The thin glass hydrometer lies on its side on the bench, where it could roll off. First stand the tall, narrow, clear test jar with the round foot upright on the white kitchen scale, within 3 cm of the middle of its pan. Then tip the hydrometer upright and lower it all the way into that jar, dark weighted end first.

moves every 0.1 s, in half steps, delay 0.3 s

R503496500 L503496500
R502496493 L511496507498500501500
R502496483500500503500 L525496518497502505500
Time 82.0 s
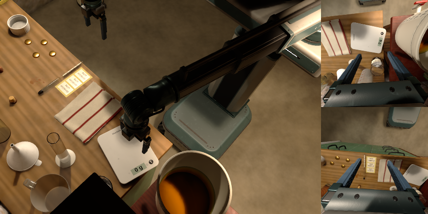C562 R460723443500600500574500433080e484660452 L502723330500600499574500433080e523660345

R499496464498502507500 L547496534495502509500
R498496442495504509500 L571494548493502514500
R496494423493504511500 L586492553490502516500
R494494409493504514500 L592492548488502517500
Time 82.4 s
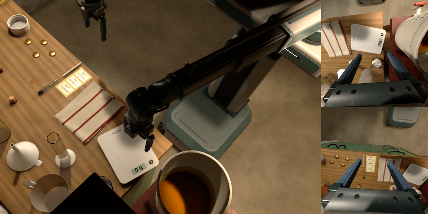C562 R459723441498600500574501432080e484660450 L505723333498600498574500432080e526660348

R492492400492504515500 L594490541487502516500
R491492398489504515483 L596490535489502515500
R491490401487504513500 L599488522489500515500
R491490401489504512500 L600486508489496515500
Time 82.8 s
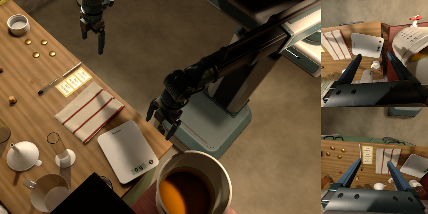C562 R457722420488599495571505430080e488660435 L525722344484598489572504431080e557660366

R489490400489504512500 L602486491489494512500
R490488400488502510500 L599488475489492509500
R488488401486500509500 L596488462488490507500
R488488401488500507500 L597490454489488506500
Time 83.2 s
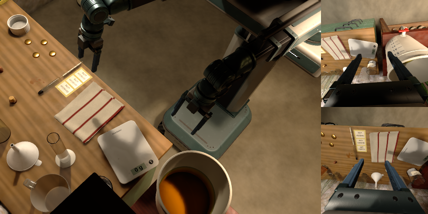C562 R455721398479597488568505427063e489660420 L547720346475595480573505432080e583660375

R486488402488500507500 L594492448491486502500
R486488402488500507500 L592494445493486501500
R485486403489500506500 L591494443494484499500
R484488402489498506500 L591494440496482498500
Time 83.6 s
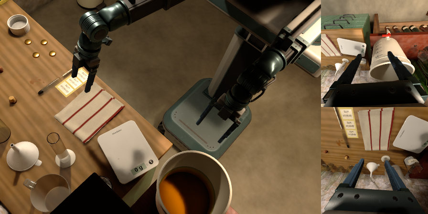C562 R452719376473594479568503427063e489660405 L567718336473592471579504438080e602660374

R483488410491496505500 L591496443496482498500
R485490422493496504500 L593496446496480498500
R487490441495498504500 L591496453497480497500
R489492452495498504500 L585496458497482497500
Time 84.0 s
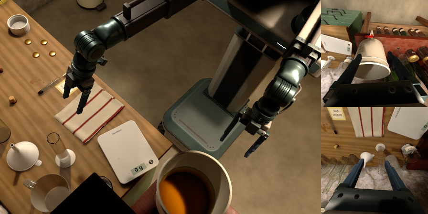C562 R448718357470591473568501427063e487660393 L585717325476591466585502447080e612660369

R493494467 L567496468499486498500
R495496481498498501500 L546496480499490498500
R498496491 L524496491499494498500
R499496498 L510496500
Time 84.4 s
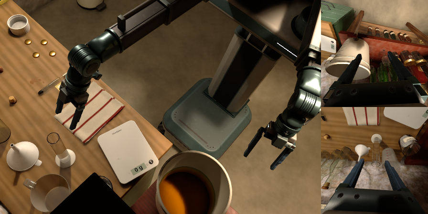C562 R445717344468590469570500428063e483660381 L605717314482591462592501460080e626660362

hold
hold
hold
hold
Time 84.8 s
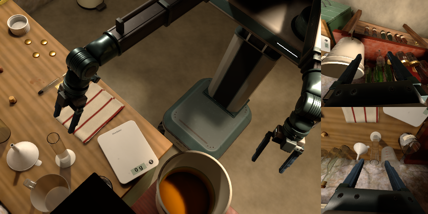C562 R444716342468590469570500429063e483660379 L608717313484591461593500462080e628660361

hold
R501496504
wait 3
R501502502 L501502502
R501514502e498518501 L503514503e500518500
R501530502e498532501 L503530503e500532500
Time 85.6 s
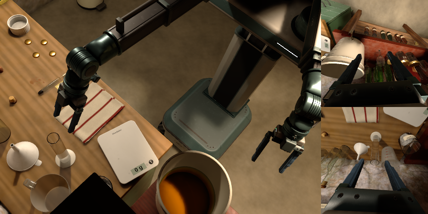C562 R444716343468590469570500429063e483660380 L608717313484591461593500462080e628660362

R501544502e496542498 L501544502e497542497
R501554502e493544495 L500554500e495544491
R501554502e493544495 L500554503e496544493
R503552503e496544498 L500552503e497544497
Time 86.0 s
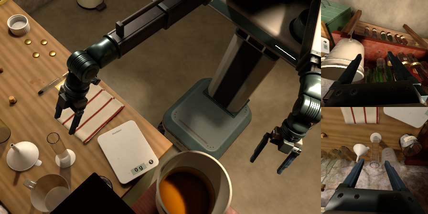C562 R444723343468590469570500429063e483666380 L608723313484591461593500462080e628666361

R503550503e498544501 L503550503e500544500
R501548502e498544501 L501548502e500544500
R501540502e503544503 L501542502e503544503
R501526502e505532506 L501526502e502532506
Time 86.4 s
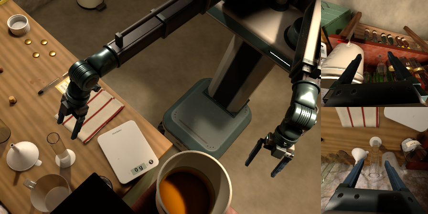C562 R445733343469590470570500429063e482676379 L608734313485591462593500462080e627676361

hold
hold
hold
R501496502
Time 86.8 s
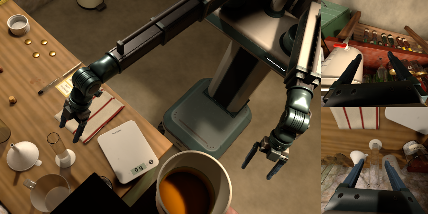C562 R445740343468590469570500429063e483683380 L608740313484591461593500462080e628683362

hold
R497496497
R491496489
R481498477499498498500
R471498465
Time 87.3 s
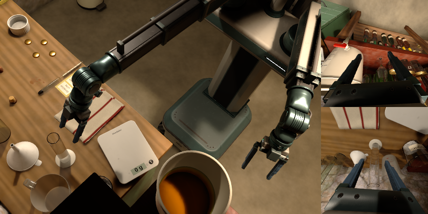C562 R444739342468590469570500429063e483683379 L608740313484591461593500462080e628683362

R465496461500500500495
R467496463
R473496470500500500495
R481496480
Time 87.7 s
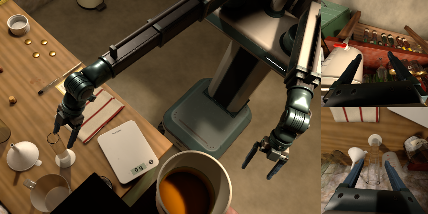C562 R438739335469590468571500429063e476683373 L608740313484591461593500462080e628683362

R490496490
R496496498498500501495
hold
R501496502500500500495
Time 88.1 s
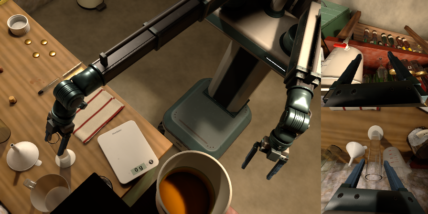C562 R434739330469590469571500429058e472683368 L608740313484591461593500462080e628683362

hold
R501496502500500500495
hold
R501496502500500500495
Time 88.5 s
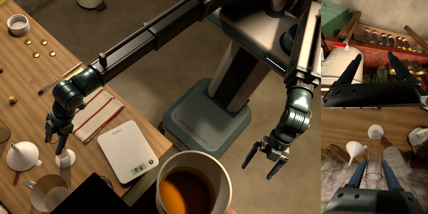C562 R433739330469590469571500429048e471683367 L608740313484591461593500462080e628683362

R501496502
R501496502500500500495
hold
R501496502500500500495
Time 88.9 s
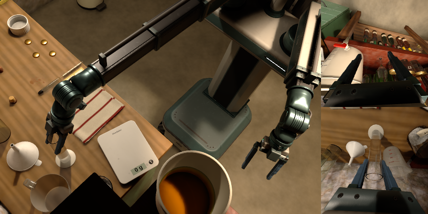C562 R433739330469590469571500429039e471683367 L608740313484591461593500462080e628683362

R501496502500500500504
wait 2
R501492502 L501494502
R501480502e498484501 L501480502e500484500
R501462502e498468501 L501464502e500468500
R503452503e500458503 L503452503e501458502
R503452503e500458503 L503454503e500458500
R501464502e498470501 L501466502e500470500
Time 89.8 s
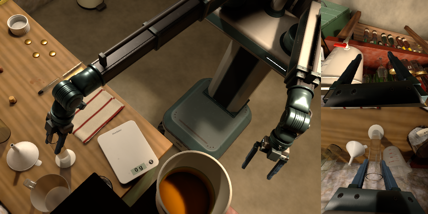C562 R433737330469590469571500429039e471679367 L608738313484591461593500462080e628679362

hold
hold
R503498503
R512496505500498500500
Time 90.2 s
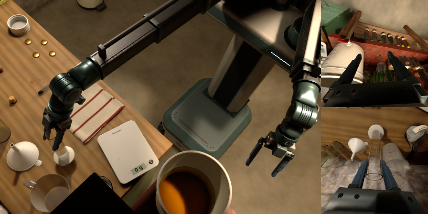C562 R434729330469590469571500429039e471673367 L608730313484591461593500462080e628673362

R530494509
R556494514500496500500
R579494520500492500500
R594494523500492500500
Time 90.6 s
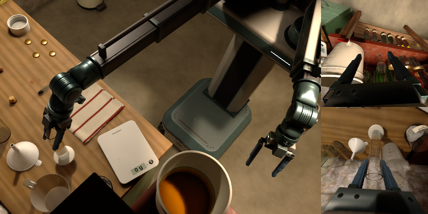C562 R434729330469590468571500430039e472673368 L608730313484591461593500462080e628673362

R601496525500492500500
R604496525500490500500
R604496525500490500500
R604496525500490500500
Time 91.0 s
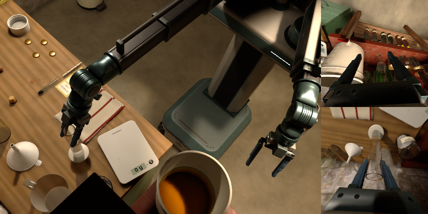C562 R452729334470589467575500433039e491673375 L608730313484591461593500462080e628673362

R601496525500492500500
R588498521500492500500
R568498519
R546498511500496497500
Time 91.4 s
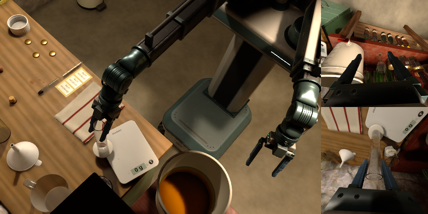C562 R475729339472589464579500439039e511673382 L608730313484591461593500462080e628673361

R528498508
R512496505500498500500
R505496503
hold
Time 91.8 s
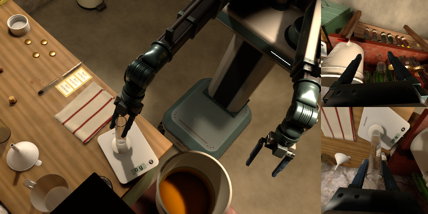C562 R488729342474590464581500442039e520673386 L608730313484591461593500462080e627673361

hold
R500498503
R500506503e500510500 L500506503e501510502
R501520502e500524500 L500520503e501524502
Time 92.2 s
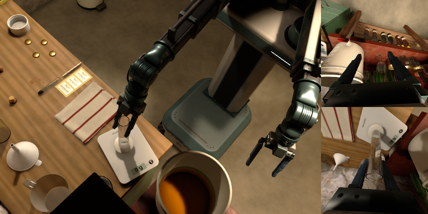C562 R489729343474590464582500442039e520673386 L608730313484591461593500462080e628673361

R501530502e501534502 L501530502e501534502
R501526502e501528502 L501526502e501528502
Re500514500 Le501514502
hold
hold
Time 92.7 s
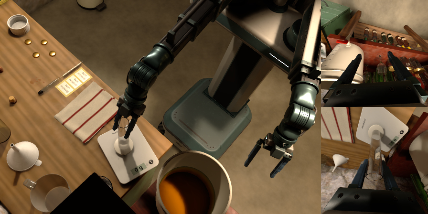C562 R489733342474590464582500442039e520677386 L608734313484591461593500462080e627677361

hold
hold
hold
hold
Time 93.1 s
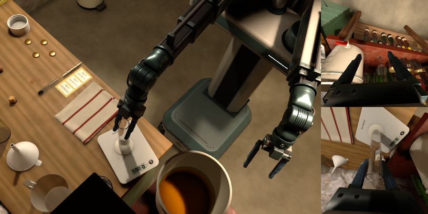C562 R489735343474589464582500442039e520679386 L608736313484591461593500462080e627679361

hold
R501498502500500500513
hold
hold
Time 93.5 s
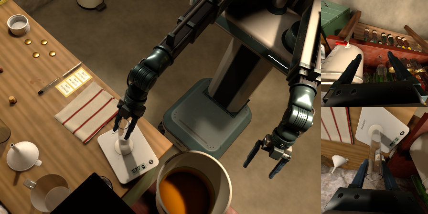C562 R489735343474589464582500442039e520679386 L608736313484591461593500462080e627679361

hold
hold
hold
R501496504500500500516
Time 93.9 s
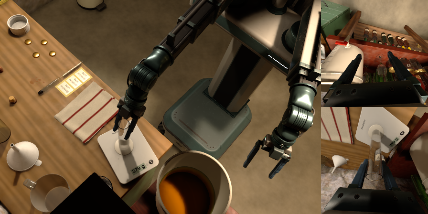C562 R489735343474589464582500442040e520679386 L608736313484591461593500462080e627679361

R506498511
R514498523502500499500
R528500547503500497500
R540502571505502496500
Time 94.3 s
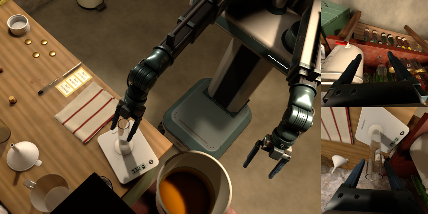C562 R489735343474590464582500442066e520679386 L608736313484591461593500462080e627679361

R543504589505504496500
R539504600505506496495
R521502607505510496500
R498500608503514497495
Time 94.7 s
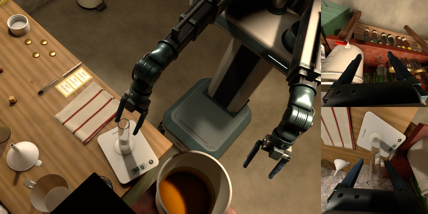C562 R494736352476591466581500442068e525679394 L608736313484591461593500462080e627679361

R464498595500514500495
R433496579497512503500
R414494566495508504500
R409492560497504505495
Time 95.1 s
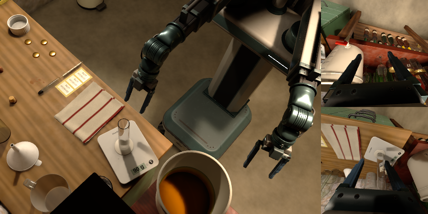C562 R498737376475592470576500435063e529679416 L608736313484591461593500462080e627679361

R408492558497502505500
R409492560497500505495
R410492564495500504500
R414492566495500504495
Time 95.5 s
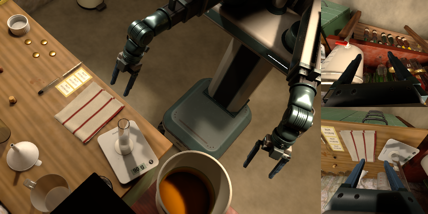C562 R480736391471591469573500432058e515679427 L608736313484591461593500462080e627679361

R417490569497500505500
R418490570495500507495
R422490575495500507500
R425490578497498505495
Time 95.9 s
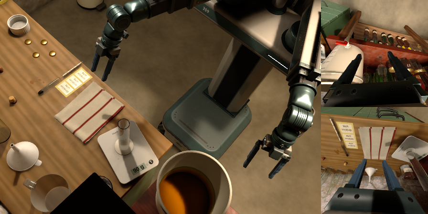C562 R462735402470589466573499432048e503679436 L608736313484591461593500462080e627679361

R429490580495498504500
R433490582495500504494
R445492574497500505500
R459492560498498504500
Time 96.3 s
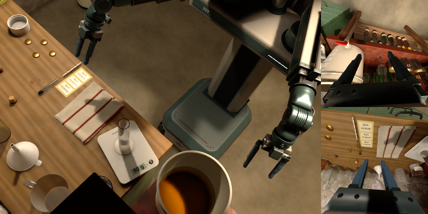C562 R443733421466586462574500433038e486679455 L608736313484591461593500462080e627679361

R473494543
R485496528498500501500
R494496515
hold
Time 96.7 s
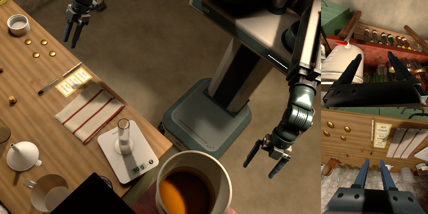C562 R432732435464584460575500433032e478679466 L608736313484591461593500462080e627679361

hold
hold
hold
hold
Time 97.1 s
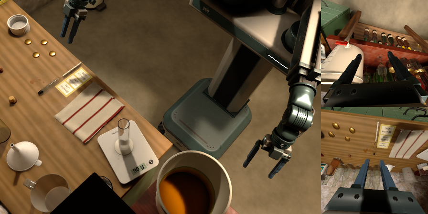C562 R430732438464584460575500433032e477679468 L608736313484591461593500462080e627679361

R503498497
hold
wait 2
L501500502
R501506502e500510500 L501506502e501510502
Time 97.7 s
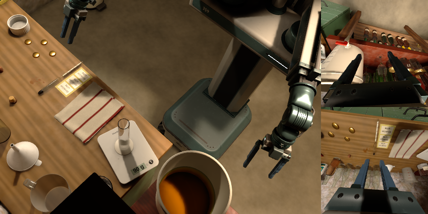C562 R430732438464584460574500433032e478679467 L608736313484591461593500462080e627679361

R501518502e500520500 L501518502e501520502
R501532502e500534500 L503532500e501534502
R501542502e499542498 L503542500e500542497
R503550500e496544495 L501552502e499544496
R503556500e495544494 L501556502e496544493
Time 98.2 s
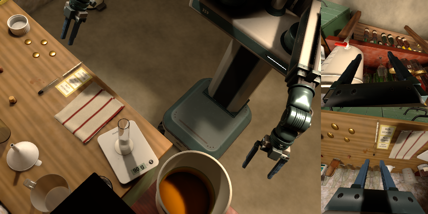C562 R430735438464584460574500433032e478681467 L608739313484591461593500462080e627681362

R501554502e493544495 L501554502e498544494
R501550502e497544500 L501552502e499544498
R501550502e499544498 L501552502e499544498
R501550502e499544498 L503552500e502544499
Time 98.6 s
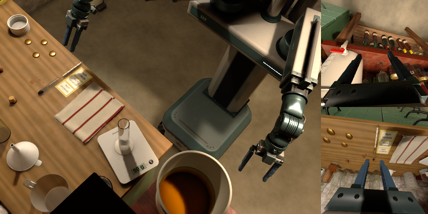C562 R430745438465585461574500433032e477690467 L608749313485591462593500462080e627690361

R503548500e500544500 L503550500e500544500
R503548500e500544500 L501550502e500544500
R501550502e499544498 L501550502e500544500
R501548502e497544500 L501550502e500544500
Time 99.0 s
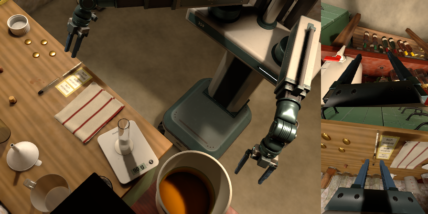C562 R430755438465585461574500433032e477700467 L608759313485591462593500462080e627700361

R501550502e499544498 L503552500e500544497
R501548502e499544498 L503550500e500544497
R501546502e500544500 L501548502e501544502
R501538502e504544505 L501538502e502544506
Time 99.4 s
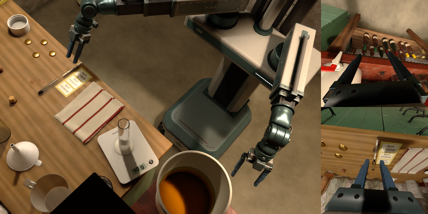C562 R430766438465585461574500433032e477713467 L608770313485591462593500462080e627713361

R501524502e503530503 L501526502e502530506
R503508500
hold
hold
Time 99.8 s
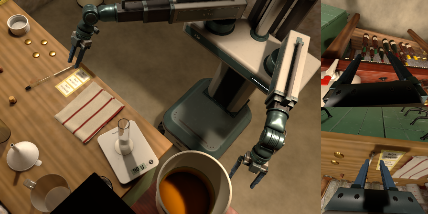C562 R430775438464584460575500433032e478722468 L608779313484591461593500462080e628722362

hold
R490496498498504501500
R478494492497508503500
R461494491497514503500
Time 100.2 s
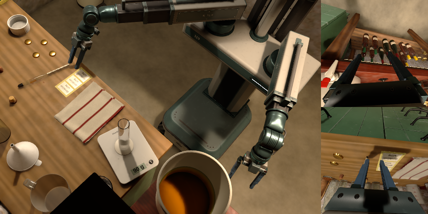C562 R430775438464584460574500433032e478722467 L608779313484591461593500462080e627722362

R448494491498520501500
R449498495500522500500
R460500499502520499500
R476500502502514499500
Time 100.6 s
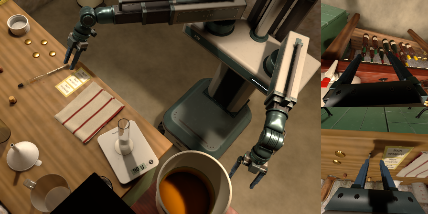C562 R422774436459583462567499426032e473722464 L608779313484591461593500462080e628722362

R486500501502508499500
hold
R500498500500502500500
hold
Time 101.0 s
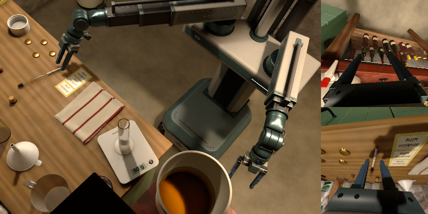C562 R416775436456584468559500419032e468722461 L608779313484591461593500462080e627722362

hold
R507500505502500499500
R511502507503502497500
R518506509505502496500
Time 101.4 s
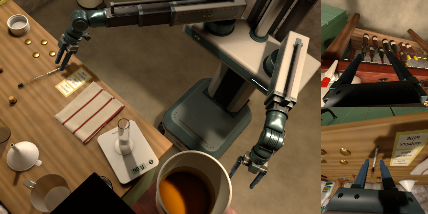C562 R415775436456584468558500419032e468722461 L608779313484591461593500462080e628722362

R522508511506502492500
R523510512506504492500
R523510515506504492495
R521508513506502492500
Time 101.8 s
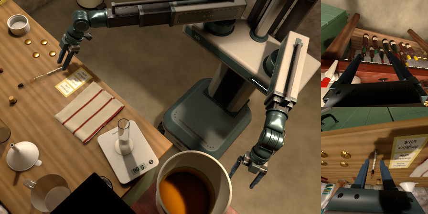C562 R418776437458586471557500418032e469722460 L608779313484591461593500462080e628722362

R517506512505502493495
R514504507503500495500
R509502505502500496495
hold
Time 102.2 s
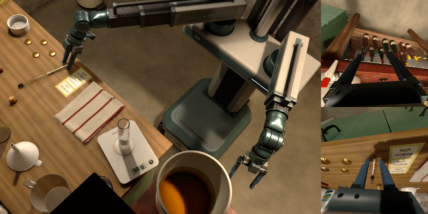C562 R423779440464590477555501417027e470722460 L608779313484591461593500462080e628722362

R501498502500500500495
hold
R501498502500500500495
hold
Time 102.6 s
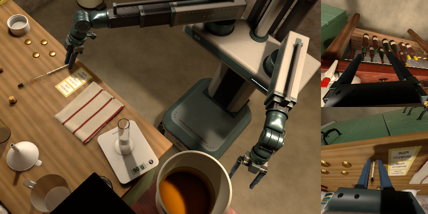C562 R424779440466591478555500417017e470722460 L608779313484591461593500462080e628722362

R501498502500500500496
hold
R503498500500500500497
hold
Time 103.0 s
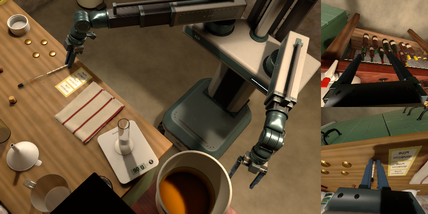C562 R424779440466591478555500417007e470722460 L608779313484591461593500462080e628722362

hold
R501498502498500501504
hold
hold
hold
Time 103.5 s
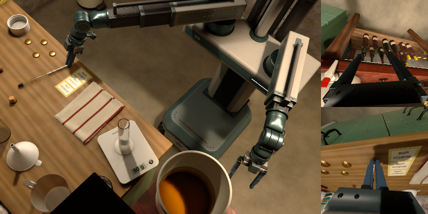C562 R424779440466591478555500417006e470722460 L608779313484591461593500462080e627722362

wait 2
R501496502
R503490500e500494500 L500492500e500494500
R503482500500500500500e500486500 L500482500e500486500
R500474500e499476498 L503474500e501476502
R500466500e499470498 L503466500e501470502
R501458502e500462500 L501460502e501462502
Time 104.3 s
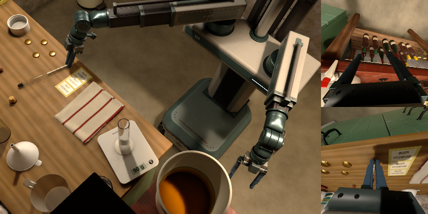C562 R424778440466591477555500417006e470720460 L608778313484591461593500462080e627720361

R503452500e504458502 L501452502e503458503
R501446502e505456503 L501446502e502456506
R501440502e509456505 L503440500e505456509
R501440502e508456504 L501442502e504456507
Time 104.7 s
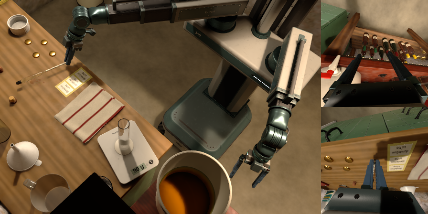C562 R424772440466591478555500417006e470715460 L608772313484591461593500462080e627715361

R503442500e504456502 L501444502e503456503
R503442500e504456502 L501444502e503456503
R501444502e503456500 L503444500e501456502
R501444502e500456500 L503444500e501456502
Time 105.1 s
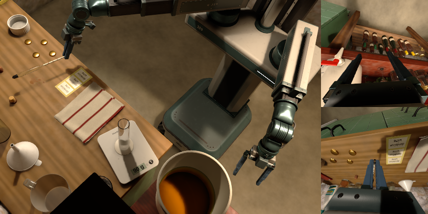C562 R424761440464591477555500417006e471702460 L608760313483590459593500462080e628702362

R501444502e500456500 L501446502e501456502
R503444500e503456500 L501446502e501456502
R503444500e503456500 L501444502e501456502
R501444502e503456500 L503444500e501456502
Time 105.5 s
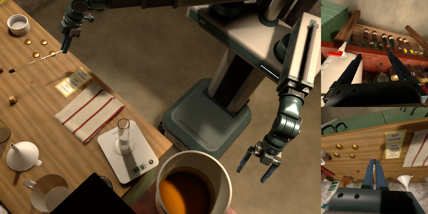C562 R424751440465591477555500417006e471692460 L608750313483590459593500462080e628692362

R501442502e501456502 L503444500e501456502
R501442502e503456500 L501444502e501456502
R503442500e503456500 L501444502e500456503
R501442502e503456500 L501444502e501456502
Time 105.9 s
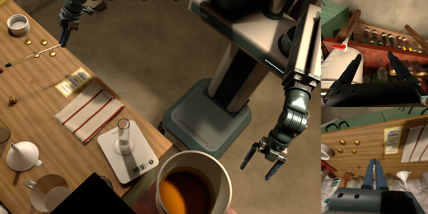C562 R424741440465591477555500417006e471682461 L608740313483590459593500462080e628682362

R501444502e500456500 L501444502e501456502
R501444502e500456500 L501444502e501456502
R503442500e503456500 L503442500e503456503
R503442500e503456500 L503444500e501456502
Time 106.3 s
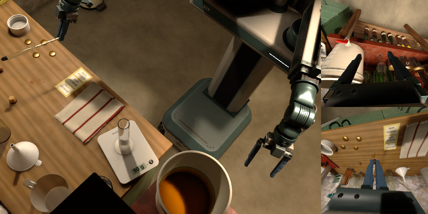C562 R424731440464590477555500417006e471672461 L608730313483590459593500462080e628672362

R503442500e503456500 L501444502e501456502
R501442502e501456502 L501444502e501456502
R501444502e500456500 L503444500e501456502
R501444502e500456500 L503444500e501456502
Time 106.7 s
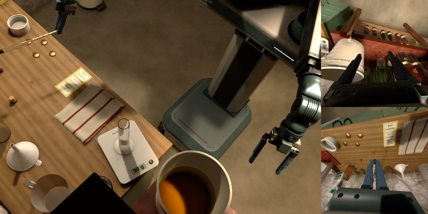C562 R424721440464590477555500417006e471662460 L608720313483590459593500462080e628662362

R503442500e503456500 L501444502e501456502
R503444500e503456500 L501444502e501456502
R501446502e500456500 L503446503e500456500
R501450502e496456498 L504452502e500456497
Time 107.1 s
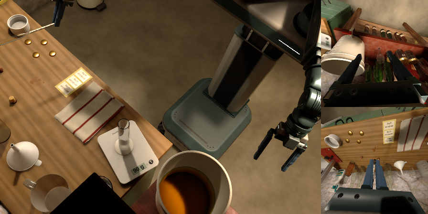C562 R424711440465591477555500417006e471652460 L608710313483590459593500462080e628652362

R501458502e495458497 L503460500e498458494
R503468500e497470497 L500470500e499470496
R503480500e500484500 L501480502e500484500
R501490502
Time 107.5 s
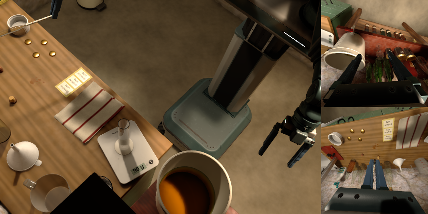C562 R424701440465591477555500417006e470643460 L608701313484590460593500462080e628643362

hold
hold
hold
R511496491496500498500
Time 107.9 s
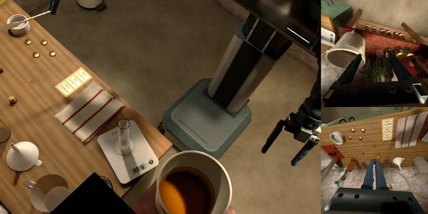C562 R424698440466591478555500417006e470640460 L608697313484591461593500462080e628640362

R522496476491502492500
R539496452482506484500
R552494434474508478500
R561492426473508473500
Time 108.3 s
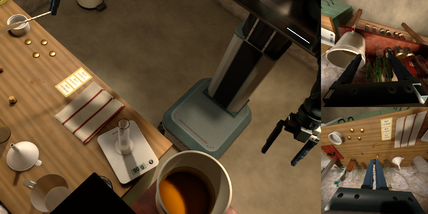C562 R426698438468591475555496416006e470640459 L608697313484591461593500462080e628640362

R561488426473508473500
R561484429474508472500
R563480432474508472500
R562476433476510471500
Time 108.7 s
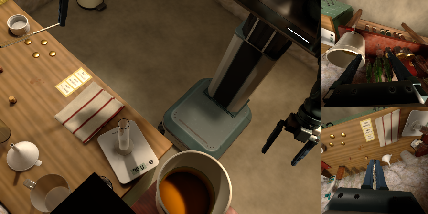C562 R437697422483590459546471416006e473640455 L608697313484591461593500462080e627640362

R560474437476510468500
R558470439478510467500
R558468442479510468500
R558466444482510468500
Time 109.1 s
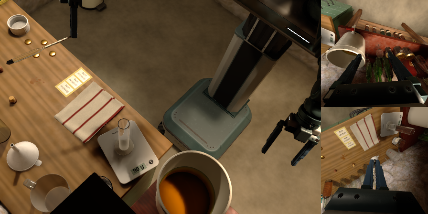C562 R450693408499583445531448421006e475640450 L608697313484591461593500462080e627640362

R556464446482510468500
R553462448483512467500
R549462452485512466500
R547460453486512465500
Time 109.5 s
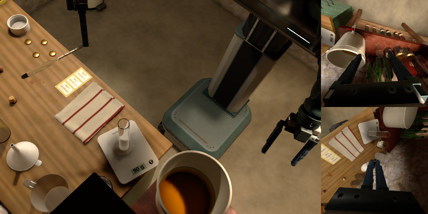C562 R461687396511575434512433427006e477640447 L608697313484591461593500462080e627640362

R545458455486512465500
R542458457488512466500
R541460458489514465500
R536460459491514464500
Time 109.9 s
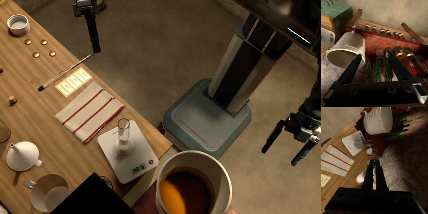C562 R472679384524561424484426435006e481640441 L608697313484591461593500462080e627640362

R533462462493514464500
R530464464493514464500
R527464464495514465500
R524466467496514464500
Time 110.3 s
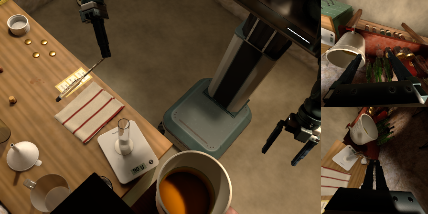C562 R479672376530550419461428442006e483640438 L608697313484591461593500462080e627640362

R523468468499516464500
R520472468499516464500
R519474469500516466500
R517478470502516465500
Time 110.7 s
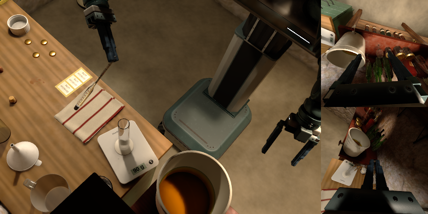C562 R485665367533538414434443450006e487640433 L608697313484591461593500462080e627640362

R514482470505516465500
R511484473506518466500
R510488474506518466500
R509492477507516468500
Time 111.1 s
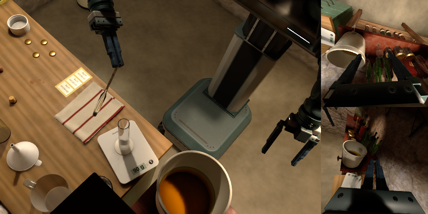C562 R488660359531532410416465458006e491640428 L608697313484591461593500462080e627640362

R508496478507516471500
R506498482506514476500
R505500488506512482500
R503500495505508488500
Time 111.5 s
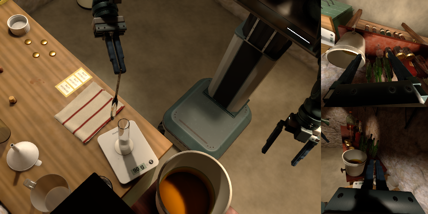C562 R490659354527530408406488469006e494640425 L608697313484591461593500462080e627640362

R503498497502504493500
hold
hold
R501498502500500500500
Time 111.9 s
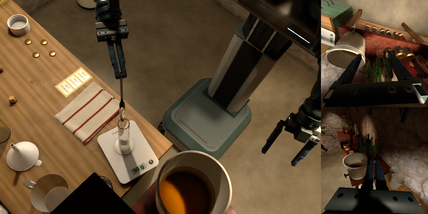C562 R490660351524530408403499474006e496640423 L608697313484591461593500462080e627640362

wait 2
R503502500502500499500
R505506496504500499500
R505512491507502502500
R506518485510502502500
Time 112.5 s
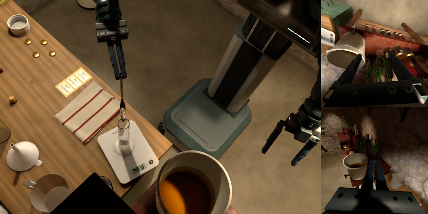C562 R490660351524531408403500475006e496640423 L608697313484591461593500462080e627640361

R507520484510500502500
R507518484510500502500
R505512488507500502500
R503506495504500502500
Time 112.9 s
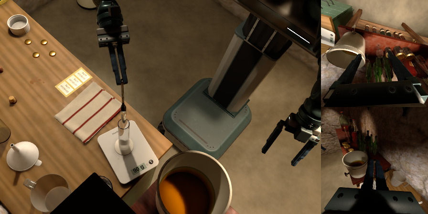C562 R491664348523537410403500475006e497640419 L608697313484591461593500462080e627640362

R502502499
hold
hold
hold
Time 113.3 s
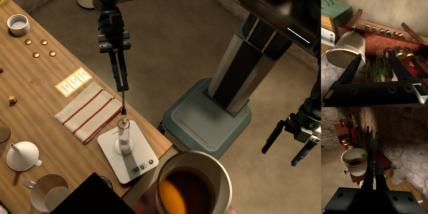C562 R492666346523541412403500475006e498640416 L608697313484591461593500462080e627640362

hold
hold
R502496506
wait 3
R501498502 L501498502
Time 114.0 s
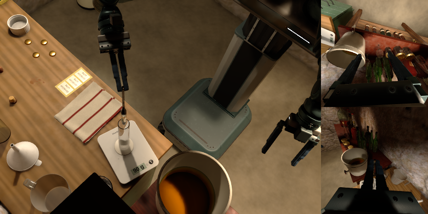C562 R492666346523541412403500475006e498640417 L608697313484591461593500462080e627640361

R501502502e500506500 L501502502e500506500
R501512502e500516500 L501512502e501516502
R501524502e500528500 L501526502e501528502
R503536503e500538500 L501536502e500538500
R503546503e500542500 L501546502e499542498
R501552502e500544497 L503552503e498544494
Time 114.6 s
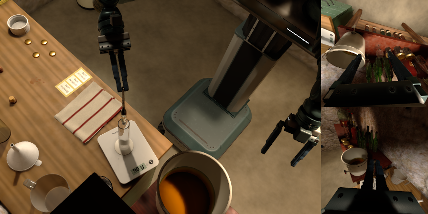C562 R492668346523541412403500475006e498644416 L608699313484591461593500462080e627644361

R501554502e500544497 L503556503e498544494
R501548502e500544500 L501552502e499544496
R503548503e500544500 L501552502e499544498
R503546503e500544500 L501550502e500544500
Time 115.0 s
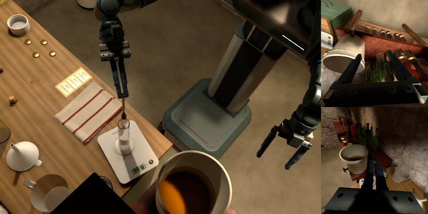C562 R492679346523542412403500475006e498653416 L608709313485591462593500462080e627653361

R503544503e500544500 L501550502e500544500
R501548502e500544500 L501552502e500544500
R500548503e499544498 L503550503e500544500
R501544502e500544500 L503550503e501544502
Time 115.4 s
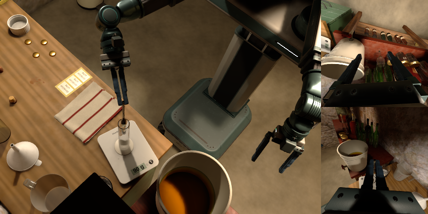C562 R492689346523542412403500475006e498663416 L608720313485591462593500462080e627663361

R503544503e500544500 L501550502e500544500
R503546503e500544500 L501550502e499544498
R501548502e500544500 L500552503e499544498
R501546502e499544498 L500550503e500544500
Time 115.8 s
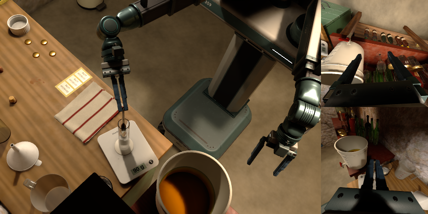C562 R492698346523542412403500475006e498671416 L608728313485591462593500462080e627671361

R501546502e500544500 L501550502e500544500
R501542502e500544500 L501546502e501544502
R501534502e500544503 L501538502e504544507
R501522504e500532503 L503526503e502532506
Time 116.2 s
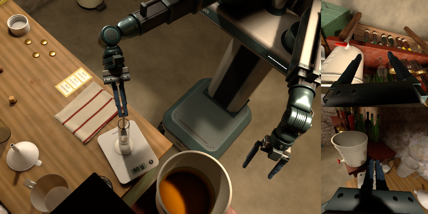C562 R492709346523542412403500475006e498683416 L608740313485591462593500462080e627683361

R501508504e500514503 L503510503e503514503
hold
hold
hold
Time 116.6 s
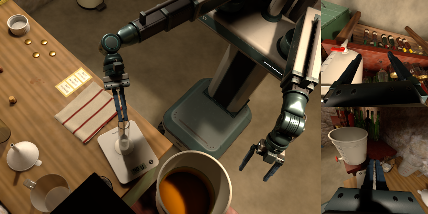C562 R492716346523541412403500475006e498690416 L608747313484591461593500462080e627690362

R501498502
L501498502
R501500502 L501500502
R501502502 L501502502
R501504502 L501504502
R501504502 L501504502
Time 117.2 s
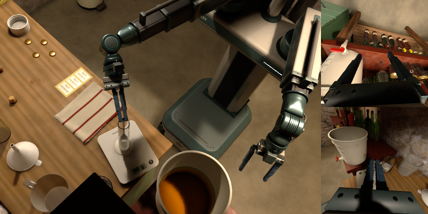C562 R492716346523541412403500475006e498690416 L608747313484591461593500462080e627690362

R503504503 L501506502
R501496502 L501496502
hold
hold
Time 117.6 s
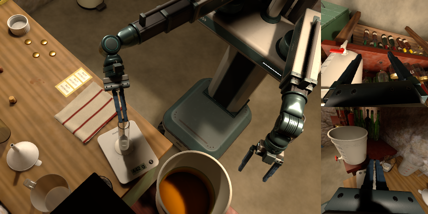C562 R492717346523540411403500475006e498692417 L608748313484591461593500462080e627692361

hold
hold
R503498503500500500528 L501498502
hold
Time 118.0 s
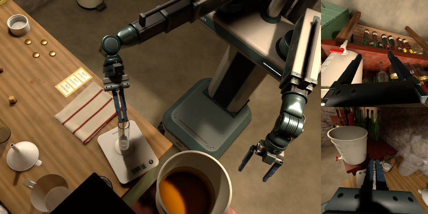C562 R491717346523541412403500475006e498691416 L608748313484591461593500462080e627691361

hold
hold
hold
hold
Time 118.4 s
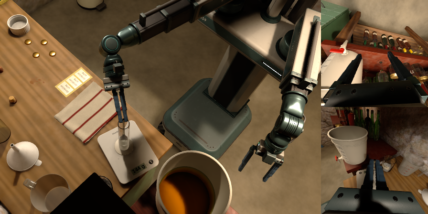C562 R492717346523541412403500475020e498691416 L608748313484591461593500462080e627691361

R500496503500500500535
R499496511
R496494524497500500500
R490492547
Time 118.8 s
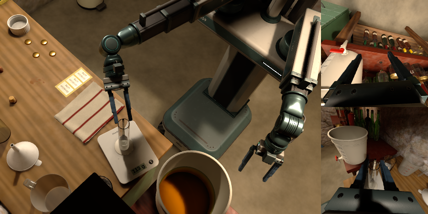C562 R492717346523541412403500475048e498691416 L608748313484591461593500462080e627691361

R484492568497500500500
R479490585496500498500
R479488590494500499500
R481488583
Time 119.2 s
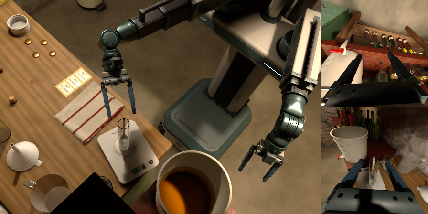C562 R489716355523540411403500475069e496691425 L608748313484591461593500462080e627691361

R483490574496500498500
R487492553
R493496532
R499498514
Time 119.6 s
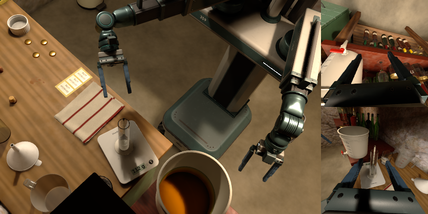C562 R485714371523537410403500475069e494691437 L608748313484591461593500462080e627691361

hold
R501496502
hold
hold
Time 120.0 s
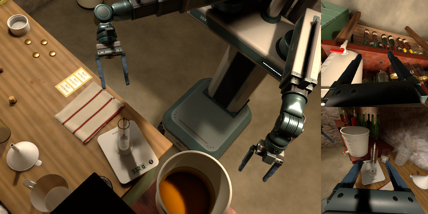C562 R484714377523536410403501475069e492691444 L608748313484591461593500462080e627691361

R501498502
hold
hold
hold
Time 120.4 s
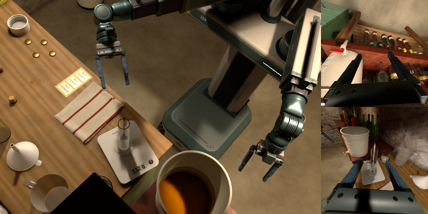C562 R483714377523536410403501475069e492691444 L608748313484591461593500462080e627691361

hold
hold
hold
hold
hold
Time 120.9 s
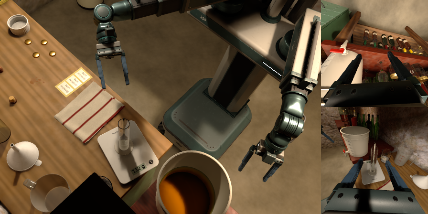C562 R483714377523536410403501475069e492691444 L608748313484591461593500462080e627691361

hold
hold
hold
hold
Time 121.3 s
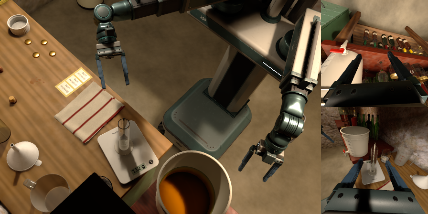C562 R483714377523536410403501475069e492691444 L608748313484591461593500462080e627691361

hold
hold
hold
hold
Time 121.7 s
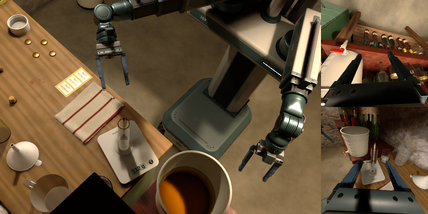C562 R483714377523536410403501475069e492691444 L608748313484591461593500462080e627691361

done
